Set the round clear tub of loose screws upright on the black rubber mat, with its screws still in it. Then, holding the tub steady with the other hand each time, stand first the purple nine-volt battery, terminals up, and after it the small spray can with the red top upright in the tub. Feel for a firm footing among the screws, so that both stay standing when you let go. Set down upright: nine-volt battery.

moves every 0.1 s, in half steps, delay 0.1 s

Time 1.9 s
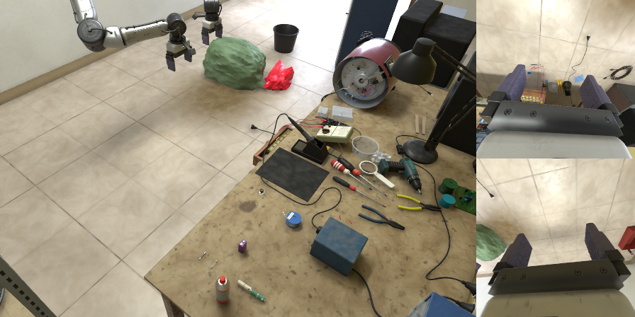C545 R442698592500600500440500420094e363657572 L474708674500600500560500580094e464667756

hold
E502510
E506535
E512569
E517601
E520621
E521625
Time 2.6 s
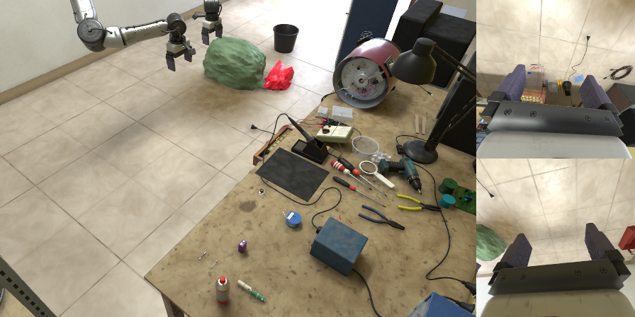C545 R442698592500600500440500420094e363657572 L474708674500600500560500580094e464667756

E519610
E514579
hold
hold
hold
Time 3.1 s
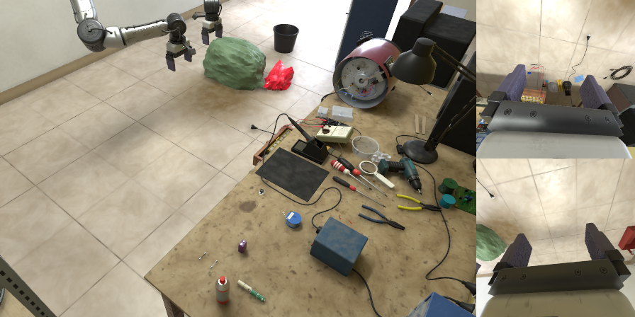C545 R442698593500600500440500420094e363657572 L474708674500600500560500580094e464667756

hold
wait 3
L500502500
R500498500 L500506500
Re502508496 L500512500e500512500
Re504516495 L500518500e500522500
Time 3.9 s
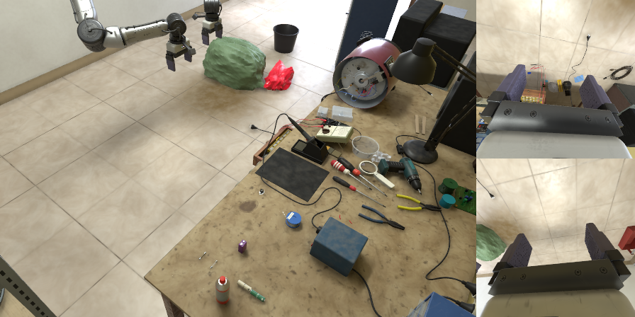C545 R442698593500600500440500420094e363657572 L474709674500600500560500580094e464668756

Re504520495 L500524500e502528499
Re504520492 L500528500e500530500
Re506524491 L500534500e500534500
Re507526492 L500538500e500540500
Re507528492 L500540500e500540500
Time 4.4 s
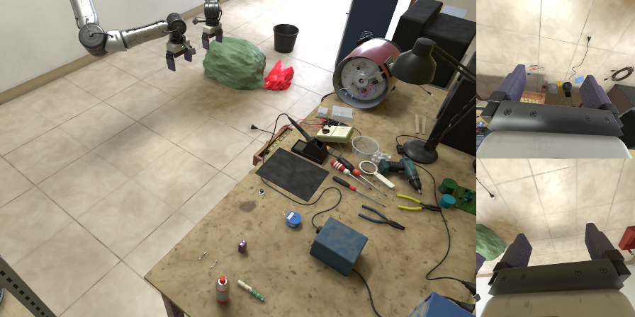C545 R442698592500600500440500420094e364663570 L474717674500600500560500580094e464677756

Re507528492 L500542500e500542500
Re508528491 L500544500e500542500
Re510528493 L500544500e500542500
Re510528493 L500542500e500542500
Re510528493 L500540500e500542500
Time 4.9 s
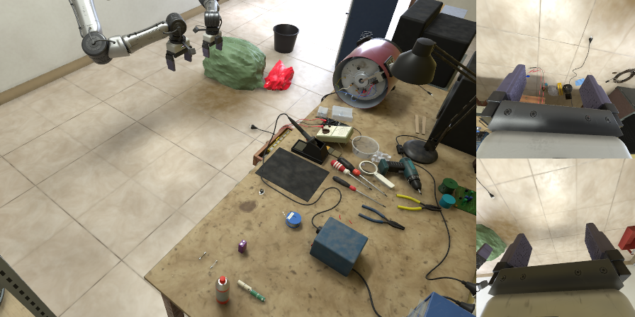C545 R442698593500600500440500420094e366669569 L474727674500600500560500580094e464685756

Re510526493 L500536500e500540500
Re509522496 L500532500e500534500
Re508518497 L500526500e500528500
R500502500e505514496 L500522500e500522500
Re503510498 L500516500e500516500
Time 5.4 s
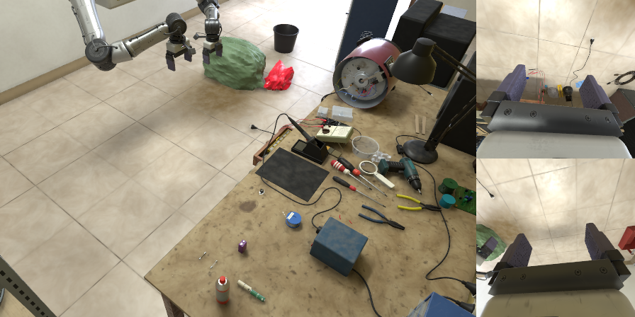C545 R442698592500600500440500420094e368676567 L474737674500600500560500580094e464696756

L500510500e500508500
hold
hold
L500500500
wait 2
L502500499500498500500
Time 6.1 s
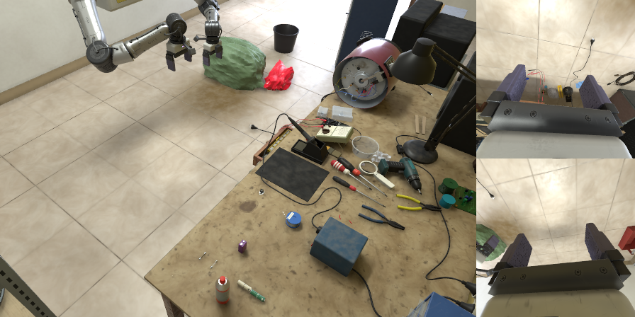C545 R442698592500600500440500420094e369677567 L474738674500600500560500580094e464697756

L509500496498492501500
L526500488498480504500
L547498479495462506500
L567494472493446510500
L582494469492432516500
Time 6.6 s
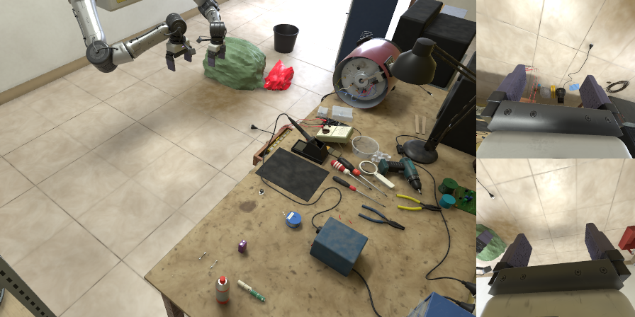C545 R442698593500600500440500420094e369677567 L482738671496600496538505592094e464698751

L589492468488422521500e507504457
L592490469486412528500e509502456
L593490470486408535500
L585492473486406541500
L575496476487410545500
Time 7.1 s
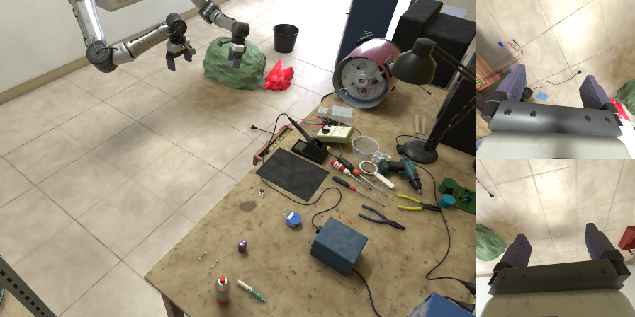C545 R442698593500600500440500420094e369677567 L504736663480595478467515593094e466699742

L563498477487416550500
L550502480487426550500
L538502481489436546500
L526504485492450539500
L516504488493464530500
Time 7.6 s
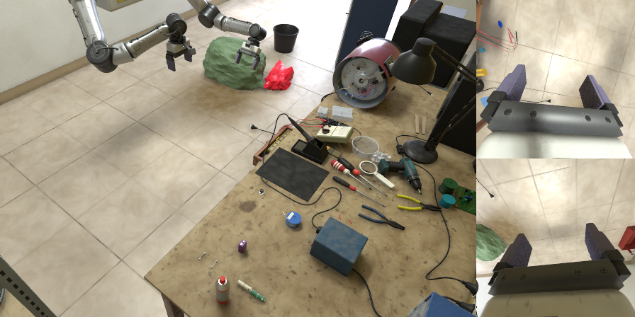C545 R442698592500600500440500420094e369677567 L518735658466579449413494550094e466699729

L510502493496478521500
L505502496499490508500
L502500499
L498500501500500500500
L498500501
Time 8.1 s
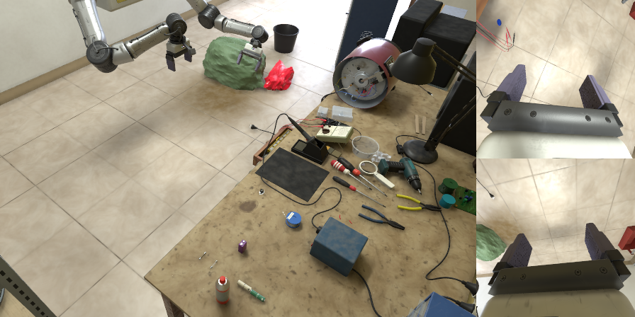C545 R442698592500600500440500420094e369677567 L519736656464573442409484537094e467699726

hold
B502500500
B507500499
B513500498
B520500497
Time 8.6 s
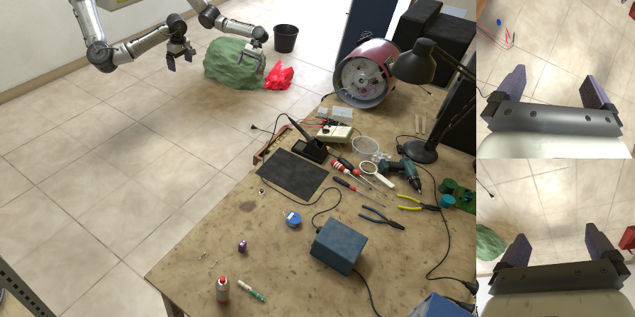C545 R443698591500600500440500420094e370677565 L521736655464573443409484538094e469699724

B526500497
B532500496
B538500495
B543501494
B548501494
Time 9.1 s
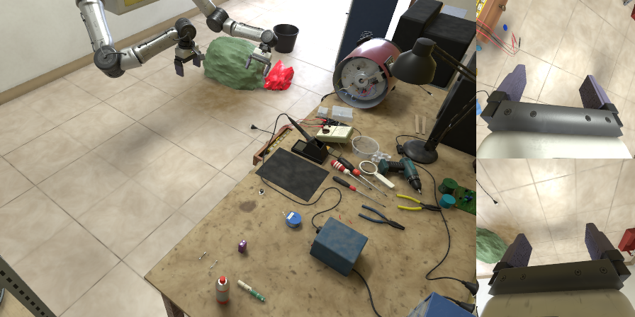C545 R454698581500600500438500421094e379677558 L532736644463573443409484539094e479699715

B553501493
B558501492
B562501491
B565502491
B568503491
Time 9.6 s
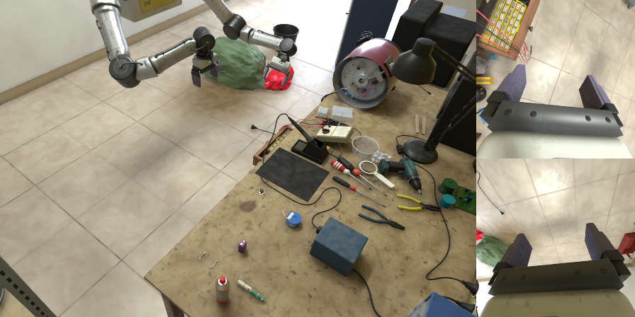C545 R477698558500600500436500423094e403677536 L558736618461573444411484542094e508699690

B571504491
B574504491
B575504490
B576505490
B576506490
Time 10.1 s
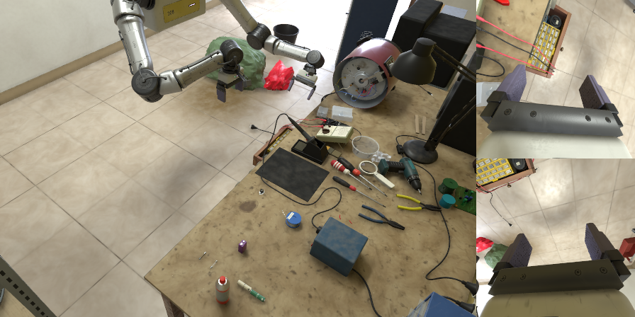C545 R505698532500600500433500425094e429677513 L587736589459573446412484545094e540699663

B576506490
B575507490
B574507490
B572507490
B570508490
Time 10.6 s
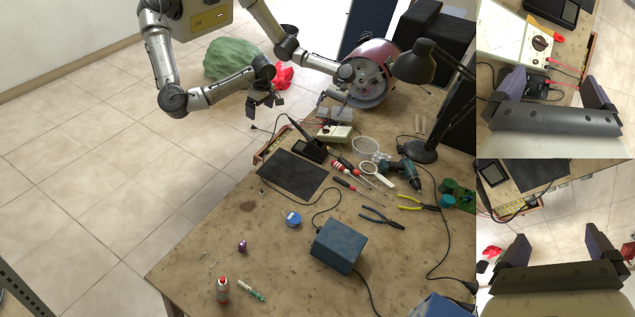C545 R532698506500600500431500428094e456677489 L617736560457573447414484548094e572699636

B567508491
B564508492
B560508492
B556508492
B552508493
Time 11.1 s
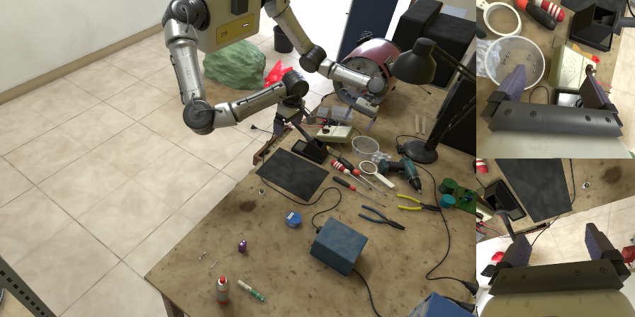C545 R555698484500600500428500430094e479677470 L642736535456573449415484551094e599699612

B547507494
B541506495
B536506495
B530505496
B524504497
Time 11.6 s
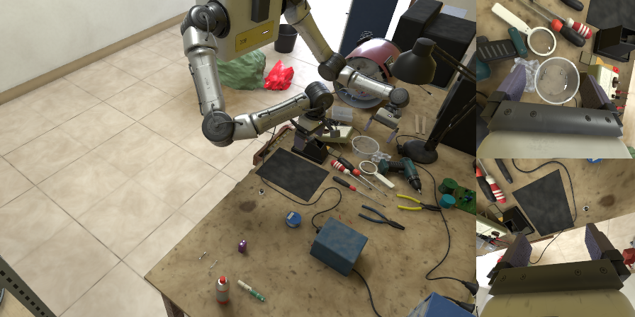C545 R570698470500600500427500432094e493677457 L657736520455573449416484552094e617699597

B518503498
B512502498
hold
hold
hold
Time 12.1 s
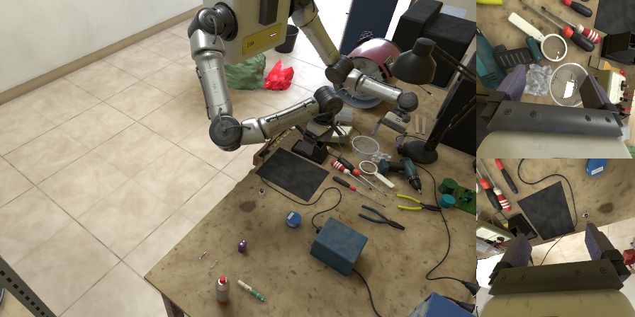C545 R574698466500600500427500432094e497677454 L662736515454573450417484553094e621699593

R484508491497498497460e478490488 L496512502500500500460
R471514476494498495460e450476475 L497520500500500500460
R452524458493498490460e422464466 L493528499500500500460
R437532450491496489460e406472472 L492528500
R426538445490494488463e393486485 L493530502500500500460
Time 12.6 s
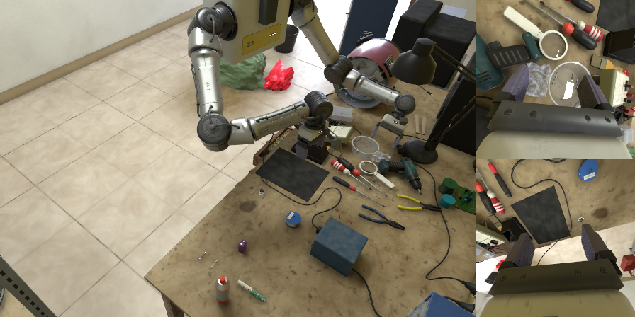C545 R565703459506600495428500430073e483671448 L660741516454573450417484553076e620699593

R423540442488494486500e388490497 L494528503500500500460
R421540441487494485500e386496508 L497534503500500500460
R421540438487494485500e389494514 L496540502500498500466
R420542439488494486500 L496542502
R420540439488494486500 L496538502500500500460
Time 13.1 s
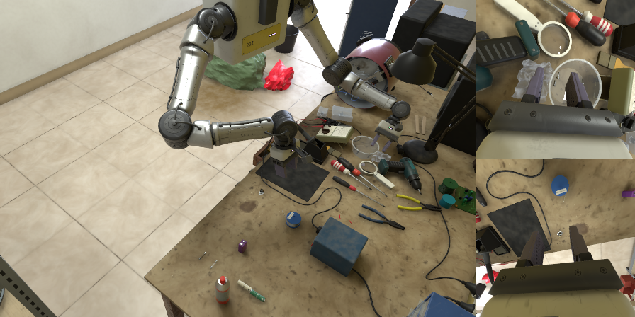C545 R544713443519597485432502426045e454669450 L659750517454573449416484552031e619700592

R423540439487494485500 L499524501
R423538439487494485500
R423540439488494486500
R421540441488494486500
R424542440487494485500
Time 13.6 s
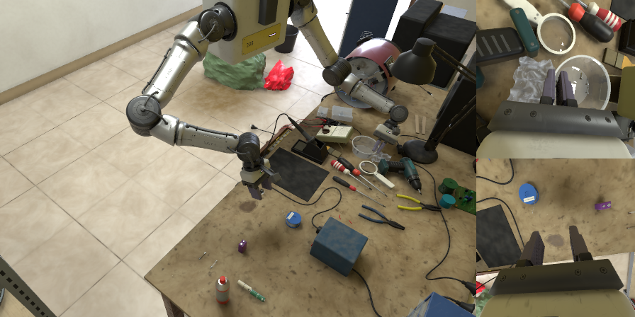C545 R524724427532591476437502422045e432660455 L659753517454573449416484553007e619700591

R426546442485494484500
R429554445487494485500
R433562449488496486500
R443566455488496486500
R453564465490496488500
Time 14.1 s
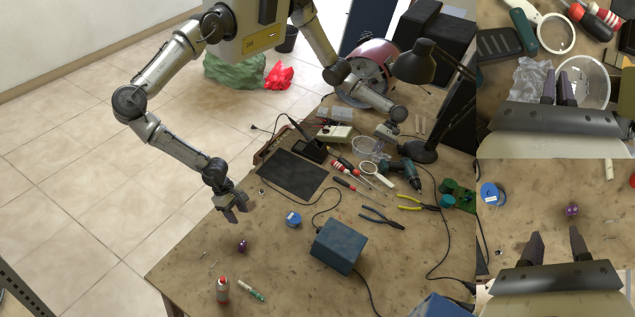C545 R507737414544584468441501420045e424656459 L659753517454573449416484553007e619700591

R467554474493496490500
R477538481494498495500
R488520489496498496500
hold
hold
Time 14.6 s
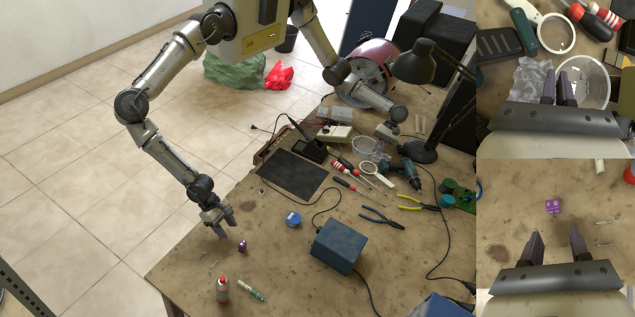C545 R500747409551579465443500418045e424660461 L659753517454573449416484553007e619700591

hold
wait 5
R501500499 L501500499
hold
hold
hold
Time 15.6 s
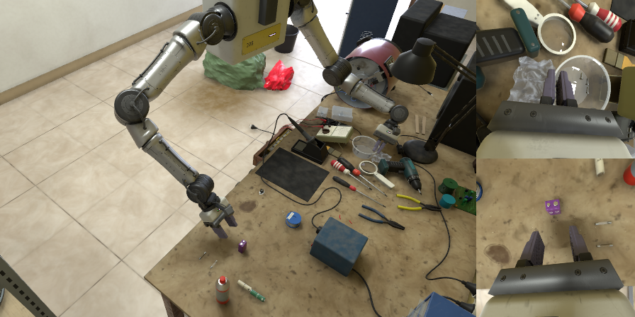C545 R501747409551579465443500418045e424660461 L659753517454573449416484553007e619700591

hold
L501476499
L503452497
L501432490
L492430482500502500500
L467448456500508500500
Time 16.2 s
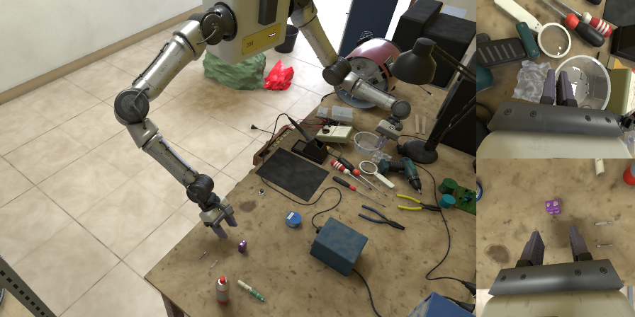C545 R501747409551579465443500418045e424660461 L659743515455573450416484553007e619700593

L442474433500514500500
L425492416500518500500
L422498416500518500500
L423500418500518500500
R503502500500502500497 L422500419499518501500
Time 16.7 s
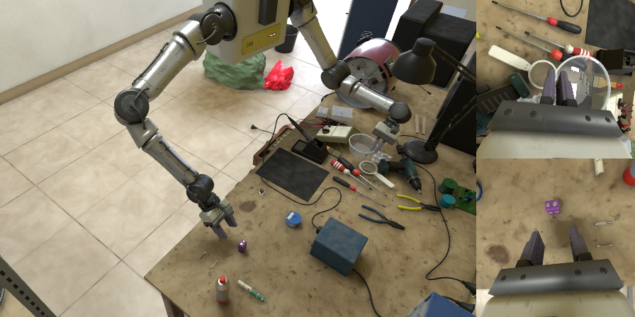C545 R500747409551579465443500418045e424660461 L643738497448574456424484563007e614699579

R515506492500504500500 L417500422500518500500
R528510482500506500500 L411500428500518500500
R535512478 L406502440500516500500
R537512477500504500500 L402504450500514500500
R536512476 L395506460500512500500
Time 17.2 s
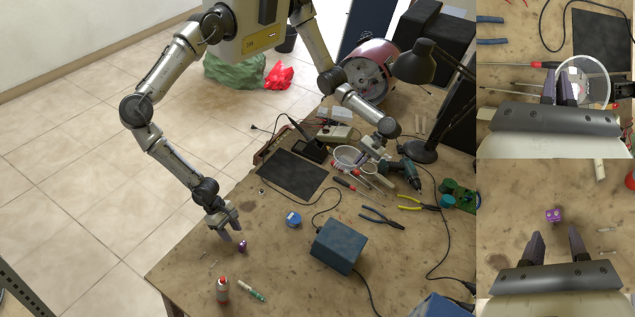C545 R506749405550579463440500420042e430666460 L620738479442574465435484574007e605698565

R533512476e538516486 L391506467500512500500
R530510476 L387506474499512501500
R528508479500500500479 L390506480499510501500e453518495
R517506488 L395510487501510501500
L408514491501510501500
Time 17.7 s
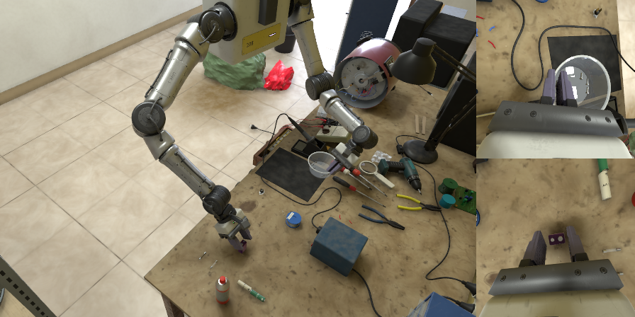C545 R514752400549579463439500420034e437669457 L594740472439573470442485580007e594701562

L432528491
L459542494500502500500
R499502501500500500494 L482548499
L497544500
L503532500
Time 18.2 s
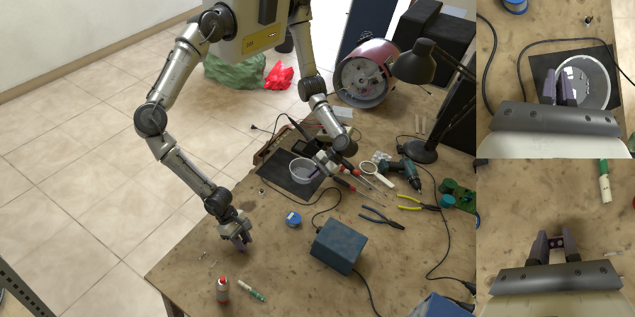C545 R515752399550578463439500420025e438669457 L578749470437573474446484583007e586702560

L501522501
hold
hold
R503482506
R509460514500502503500
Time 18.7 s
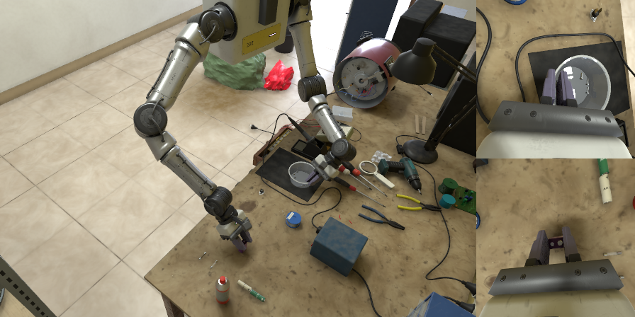C545 R515752399549579463439500420025e437669457 L578753470437573473446484583007e585702559

R518436525500504500500
R528430540500504500500
R540444559500508500500
R552468579500512500500
R557488589500512497500
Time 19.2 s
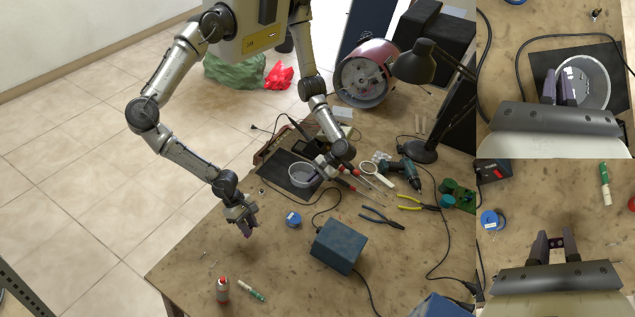C545 R521737410547579460435500424025e432667459 L578753470437573473446484583007e586702559

R558496590499512499500
R558498590500512500500
R560498591500512500500
R558500590500512500500e540556518
R557502591500512500500
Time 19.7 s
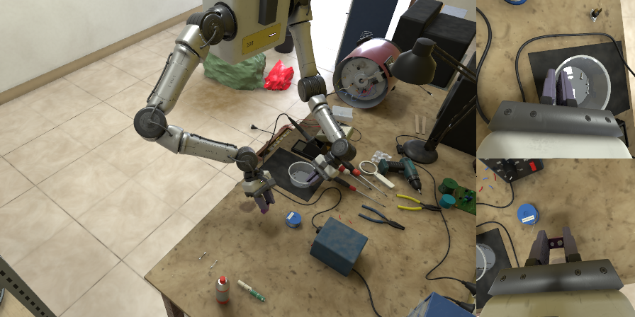C545 R535736431543579455428500431025e437679463 L578753470437573473446484583007e585702559

R558500590500512500500
R557500591501512499500
R557500591501512499500
R557500589500510500500e568556539
R558500581500510500500e571550536
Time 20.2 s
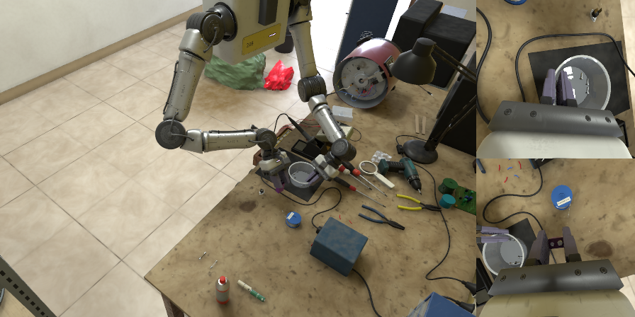C545 R552736457537579451420500440025e455698473 L578753470437573473446484583007e585702559

R558502570500508500500e571544536
R556506560500506500500e569538534
R556506549500506500500e566530532
R547510538e553522525
R533514526e536514520
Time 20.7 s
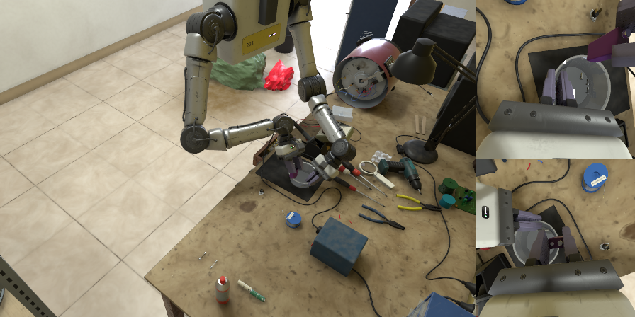C545 R567737473534578448416500446025e472707482 L578753470437573473446484583007e585702559

R515510514
R504504507
hold
hold
hold
R503518500
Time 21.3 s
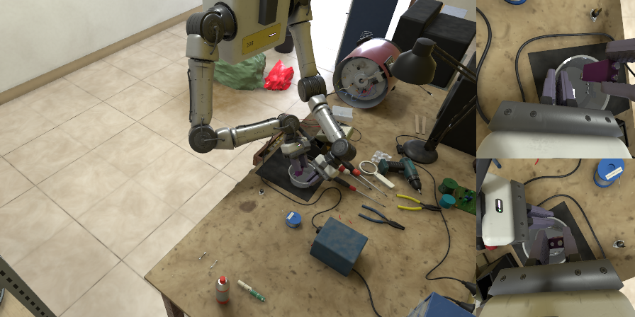C545 R570739476534578448416500446025e474708483 L578753470437573473446484583007e585702559

R506536503
R509542505
R509538505
R506530503
R501520501
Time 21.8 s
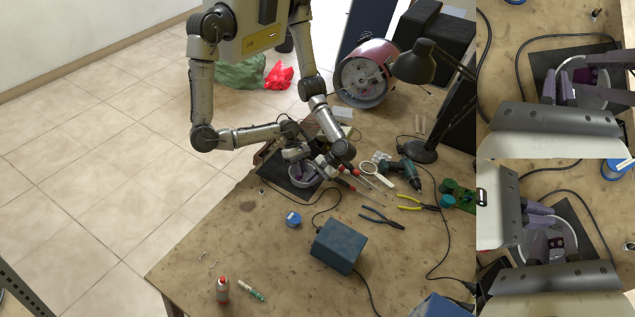C545 R572747476534578448416500445025e475710486 L578753470437573473446484583007e585702559

R499516501
R499514501
R499510501
L500504500
hold
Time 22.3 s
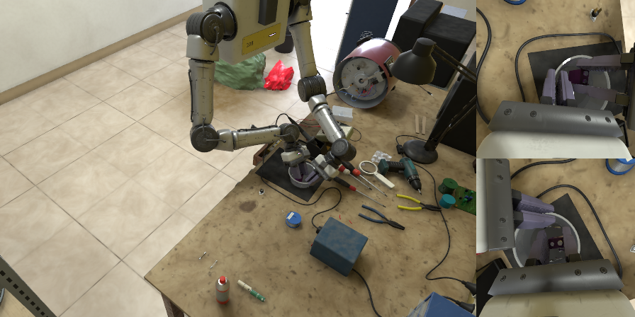C545 R572750476534578448416500445025e475710487 L578753470437573473446484583007e586702559

hold
R499506501500500500510
R499506501500500500507
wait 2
R500504500
hold
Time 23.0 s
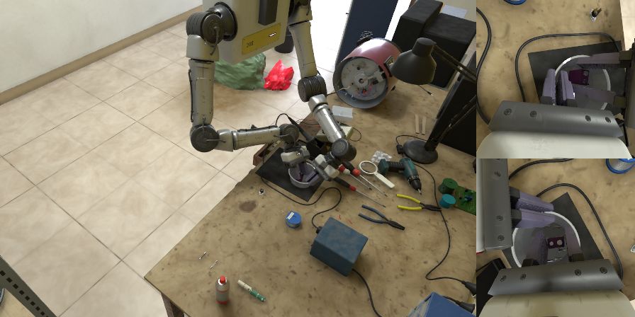C545 R571751476534578448416500446032e475710487 L578753470437573474446484583007e586702559

hold
hold
R497478506e501494490
R493458510
R488446516
R480448525
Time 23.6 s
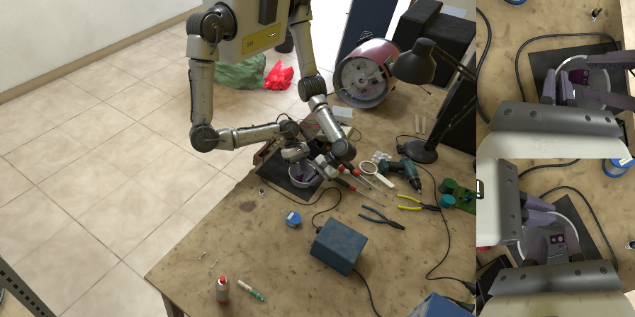C545 R570744478534578448416501445032e474709486 L578753470437573474446484583007e586702559

R460448528
R443452520500502500535
R431470480500504500500e441480478
R431490439500506503500e431466463
R430502413499506501500e425458457
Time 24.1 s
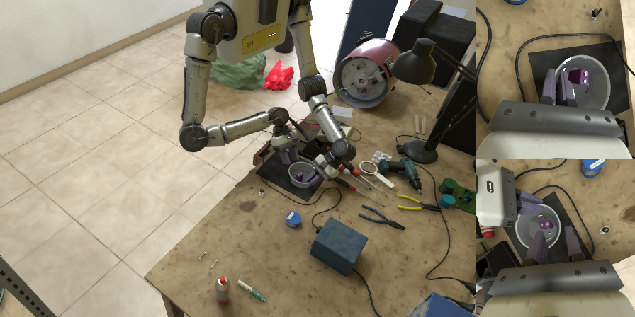C545 R556734477533579447415500447032e462705482 L578753470437573473446484583007e586702559

R433504410500506500500e425454460
R432504415e427452464
R433504413500504500500e431448468
R433504413500506500500e435446470
R433504413500506500500e441442472
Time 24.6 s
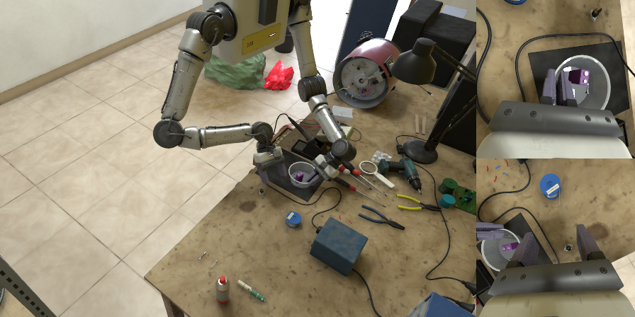C545 R539735453530579446413500451067e443692472 L579753470437573473446484583007e586702559

R432504415500506500500
R430504413
R433504413500504500500
R433504413500506500500
R435506415500506500500
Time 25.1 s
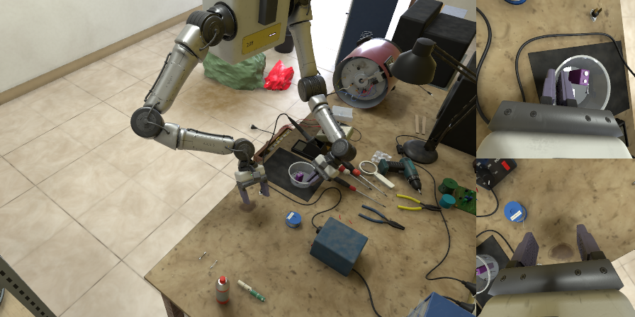C545 R521736431528579445411500455067e430678467 L579753470437573473446484583007e586702559

R436506413500504500500
R439506410500504500500e481456482
R440510409499504501500
R443512406499504501500
R447514407
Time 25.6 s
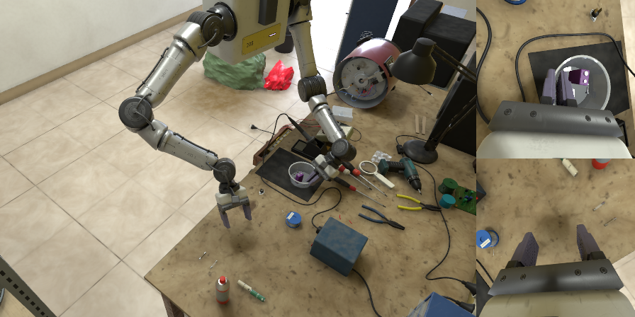C545 R505739407525579444409500459067e426668464 L579753470437573473446484583007e586702559

R449512406500502500500
R450514407500502500500
R453514413500504500500
R458514422
R467510439
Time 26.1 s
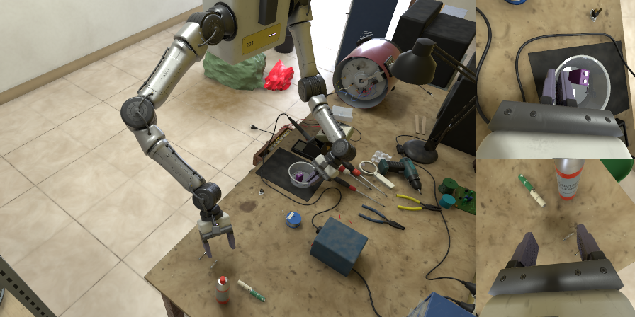C545 R493742383524579443408500461067e430667460 L579753470437573473446484583007e586702559

R477506457
R489504479
hold
hold
hold
hold
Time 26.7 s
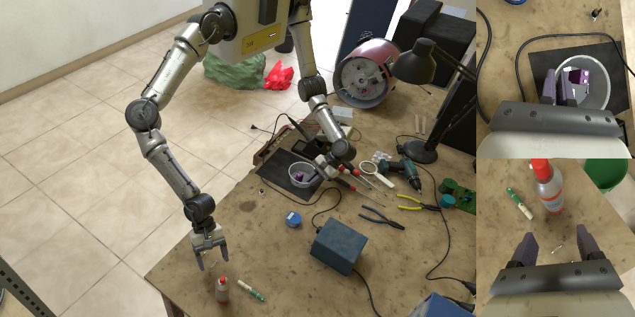C545 R490743377524579443408500461067e433668459 L579753470437573473446484583007e586702559

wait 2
R506498481500500500490
R514496461
R521494451
R521496451
R520500453
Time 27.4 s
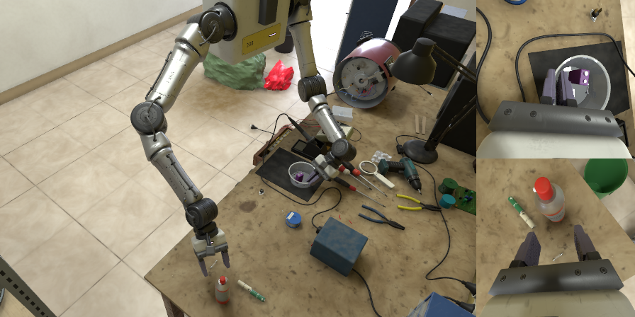C545 R493742370524579443408500461057e441670456 L579753470437573473446484583007e586702559

R518500454
R517500458
R516500463
R509500478
R504500493
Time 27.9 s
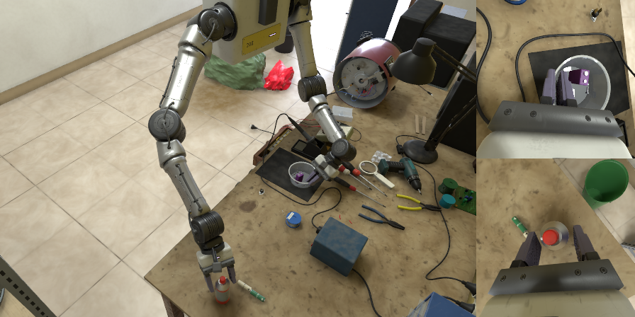C545 R497742359524579443408500461057e453672452 L579753470437573473446484583007e586702559

hold
R499500501500500500479
R500500500
hold
hold
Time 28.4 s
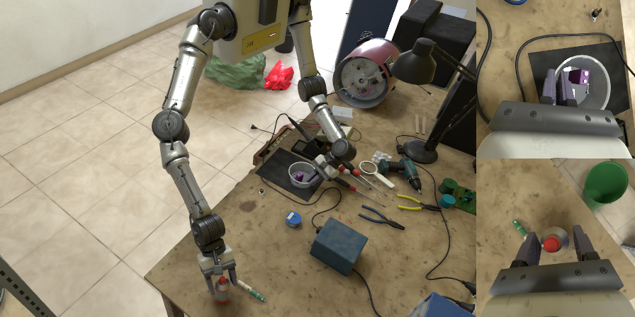C545 R498742358524579443408500461057e454673452 L579753470437573473446484583007e586702559

hold
hold
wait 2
R499500501500500500495
hold
hold
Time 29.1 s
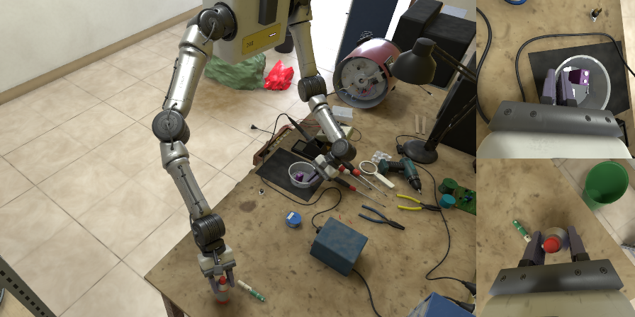C545 R497742358524579443408500461040e454673452 L579753470437573473446484583007e586702559

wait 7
R497500500
hold
hold
R500500500
R501498501
R503480506
R508460512e465472497
R512436522500498500500
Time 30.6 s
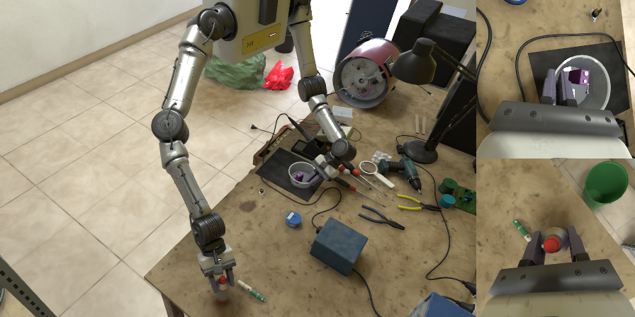C545 R498741359524579443408500461040e453672452 L579753470437573473446484583007e586702559

R521426536500494500500
R533438558500492500500
R544460579500492500500
R551482592501492499500
R554494594501492499500
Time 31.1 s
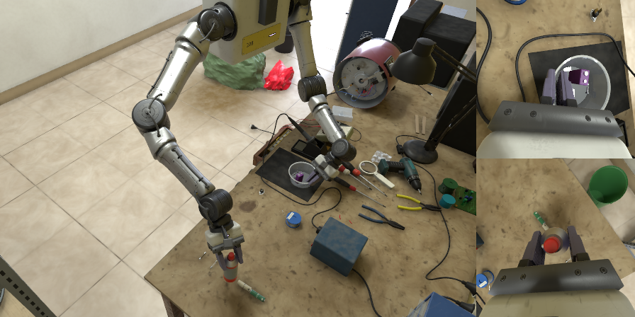C545 R506725373527579444410500456040e437663454 L579753470437573473446484583007e586702559

R554500594500494500500
R554500594500494500500
R556500596500492500500
R554500594500492500500
R553502596501492499500e506516505
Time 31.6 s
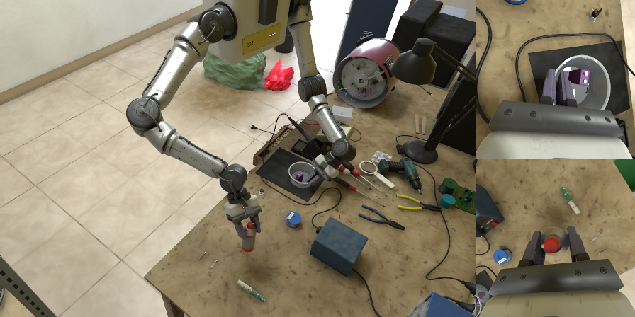C545 R520725398530579446413500451040e435666457 L579753470437573473446484583007e586702559

R551500594501492499500e510518504
R553500596500492500500e517526505
R553500596501494501500e523534508
R554500594500494500500e527536509
R553500593500492500500
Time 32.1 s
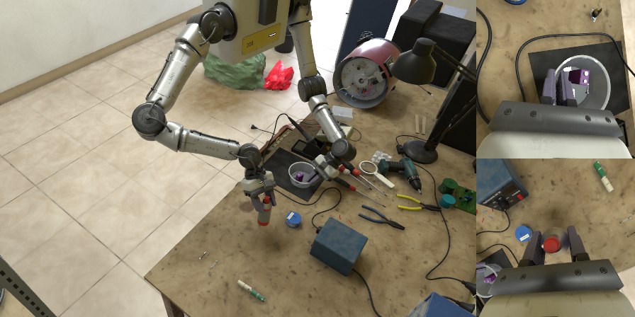C545 R534725423534579448416500445040e440673458 L579753470437573473446484583007e586702559

R554500594500492500500
R553500596500494500500
R553500596501494499500
R551500594501492499500e550544514
R553500593500492500500e556544516
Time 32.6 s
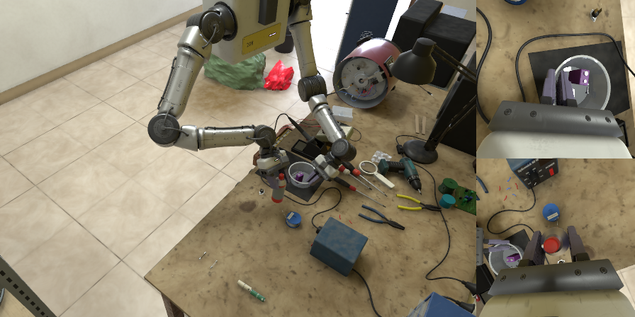C545 R548725447537579451420500440040e450685462 L579753470437573473446484583007e586702559

R553500593500492500500e562546522
R554500594500492500500e565546527
R553500593500492500500e568546530
R553500584500494500500e568540530
R552502576500494500500e566536529
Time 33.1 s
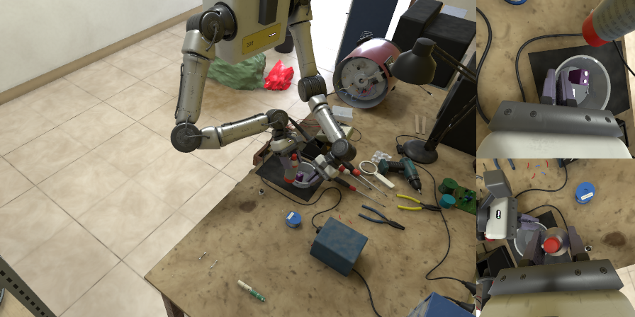C545 R562725471540579453424500435040e467697469 L579753469437573473446484583007e586702559

R553502563500494500500e563528529
R553506555e560524529
R544510541501498499500e549518524
R529514530
R513510515500498500500
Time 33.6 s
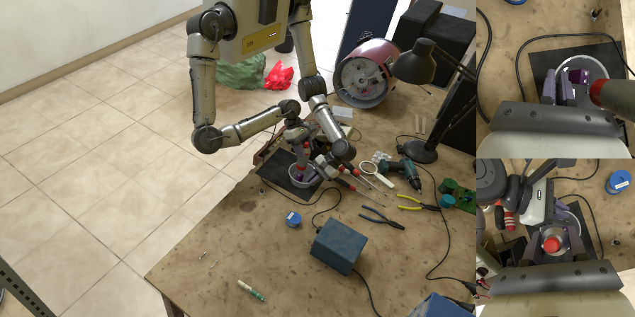C545 R574727486542579455426501432040e481703476 L579753469437573473446484583007e586702559

hold
hold
hold
hold
R503518497
R507538496
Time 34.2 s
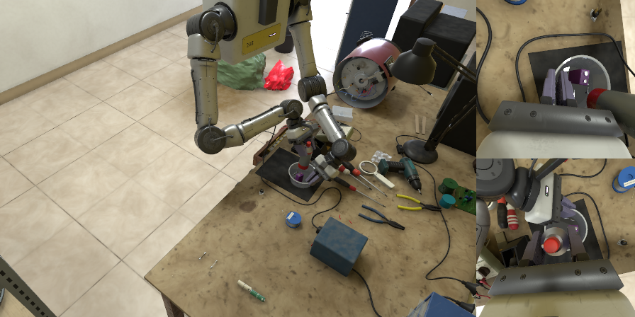C545 R576728487542579455427500432040e481703476 L579753469437573473446484583007e586702559

R507548496
R507544496
R506534497
R503524500
R500518500
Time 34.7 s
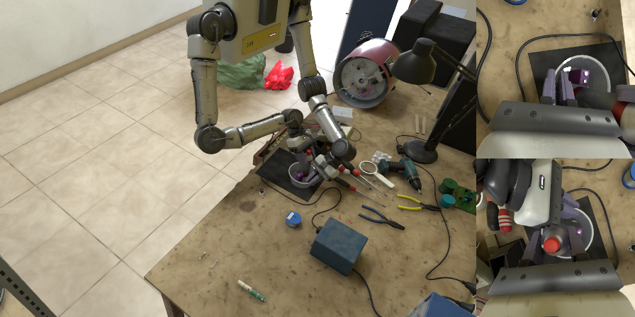C545 R577738486542579455427500432040e481705479 L579753469437573473446484583007e586702559

R497514500
R497508500
hold
hold
R499506501501500501510
R499506501500500500507
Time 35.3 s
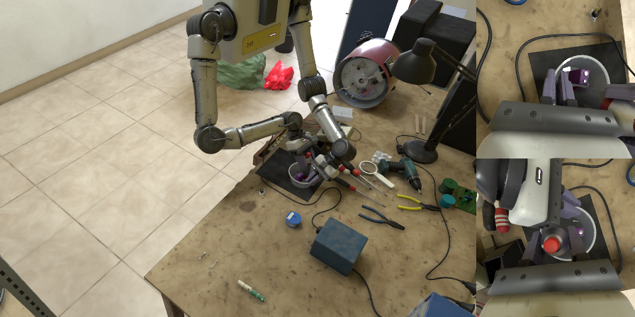C545 R577741486542579455427501432040e481705479 L579753470437573473446484583007e586702559

hold
hold
hold
hold
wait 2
R488492513e494498497
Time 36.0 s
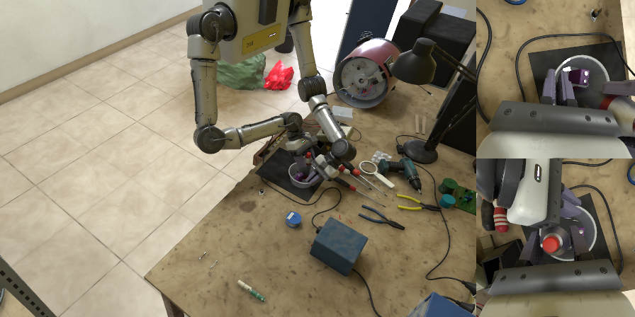C545 R577741486543578455427501432047e480706480 L579753470437573473446484583007e586702559

R473486526e486500501 L499504501501500499510
R459482535e475502504 L499504501501500499507
R450480533501500501540
R435476511500500500540
R425474487500500500540
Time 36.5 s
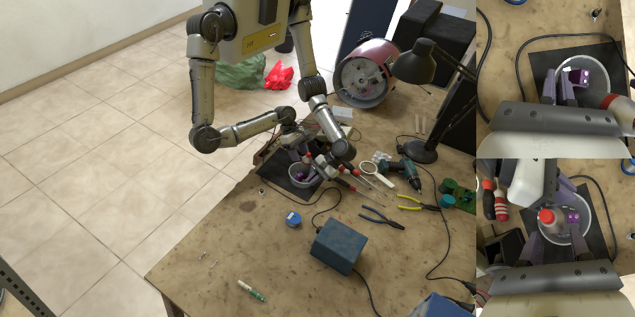C545 R570738492542579455427501432047e475706480 L579753469437573473446484583007e586702559

R420476472499500501540
R425478469499500501540e430464470
R443482477500500500537
R461488483 L503498500
R480494492 L504486498
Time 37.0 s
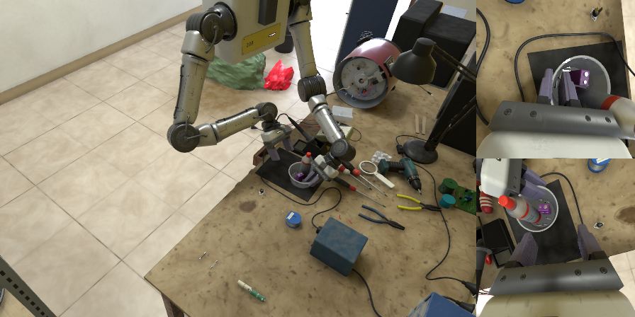C545 R551731487542579455427500432075e457699474 L578753470437573474446484583014e585702559

L510474495
L517462494
L527456492
L542454490
L559458487
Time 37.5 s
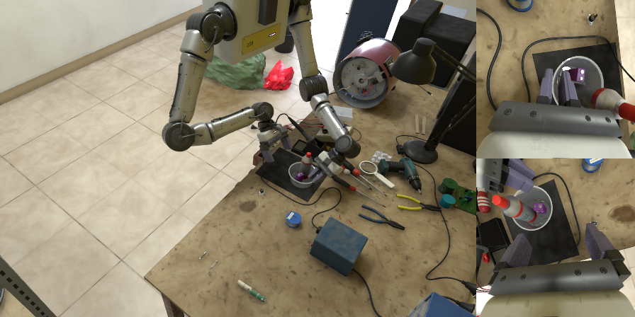C545 R548731486542579455427500432094e454697473 L582745468438574474446484583014e589700558

L567464486
R501500499 L568468489500500500540
L555480491500500500540
L538490494500500500540
L520496496500500500540
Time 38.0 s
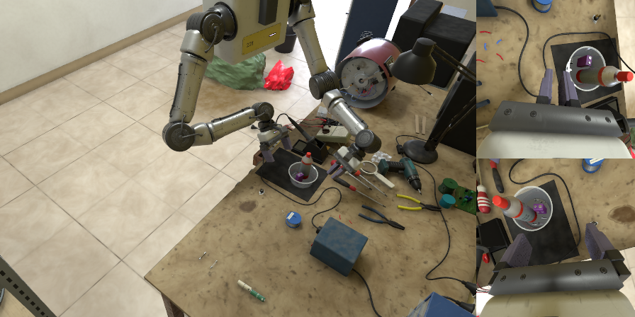C545 R549731485542579455427500432094e454697473 L597737465438574474446484583018e597693553

L506498500500500500533
hold
L499502501
hold
hold
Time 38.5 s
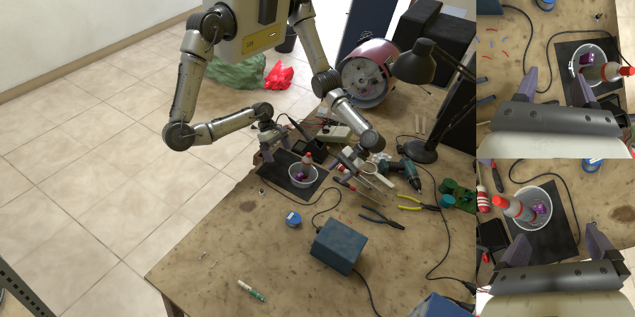C545 R548731485542579455427500432094e454697473 L600736465437573474446484583060e598692552

hold
hold
hold
hold
hold
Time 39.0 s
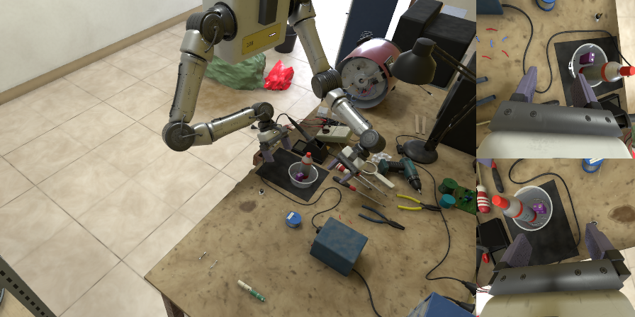C545 R548731485542579455427500432094e454697473 L600737465437573474446484583060e598692552

hold
hold
hold
hold
hold
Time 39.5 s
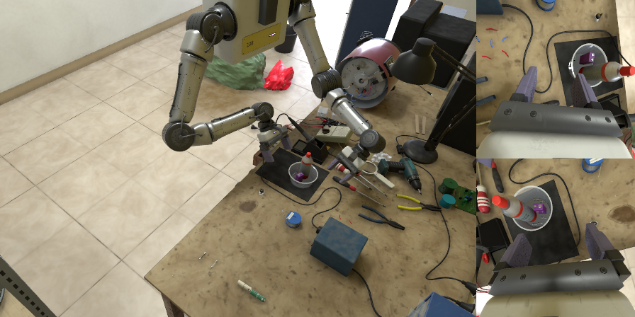C545 R548731485542579455427500432094e454697473 L600737465437573474446484583060e598692552

done
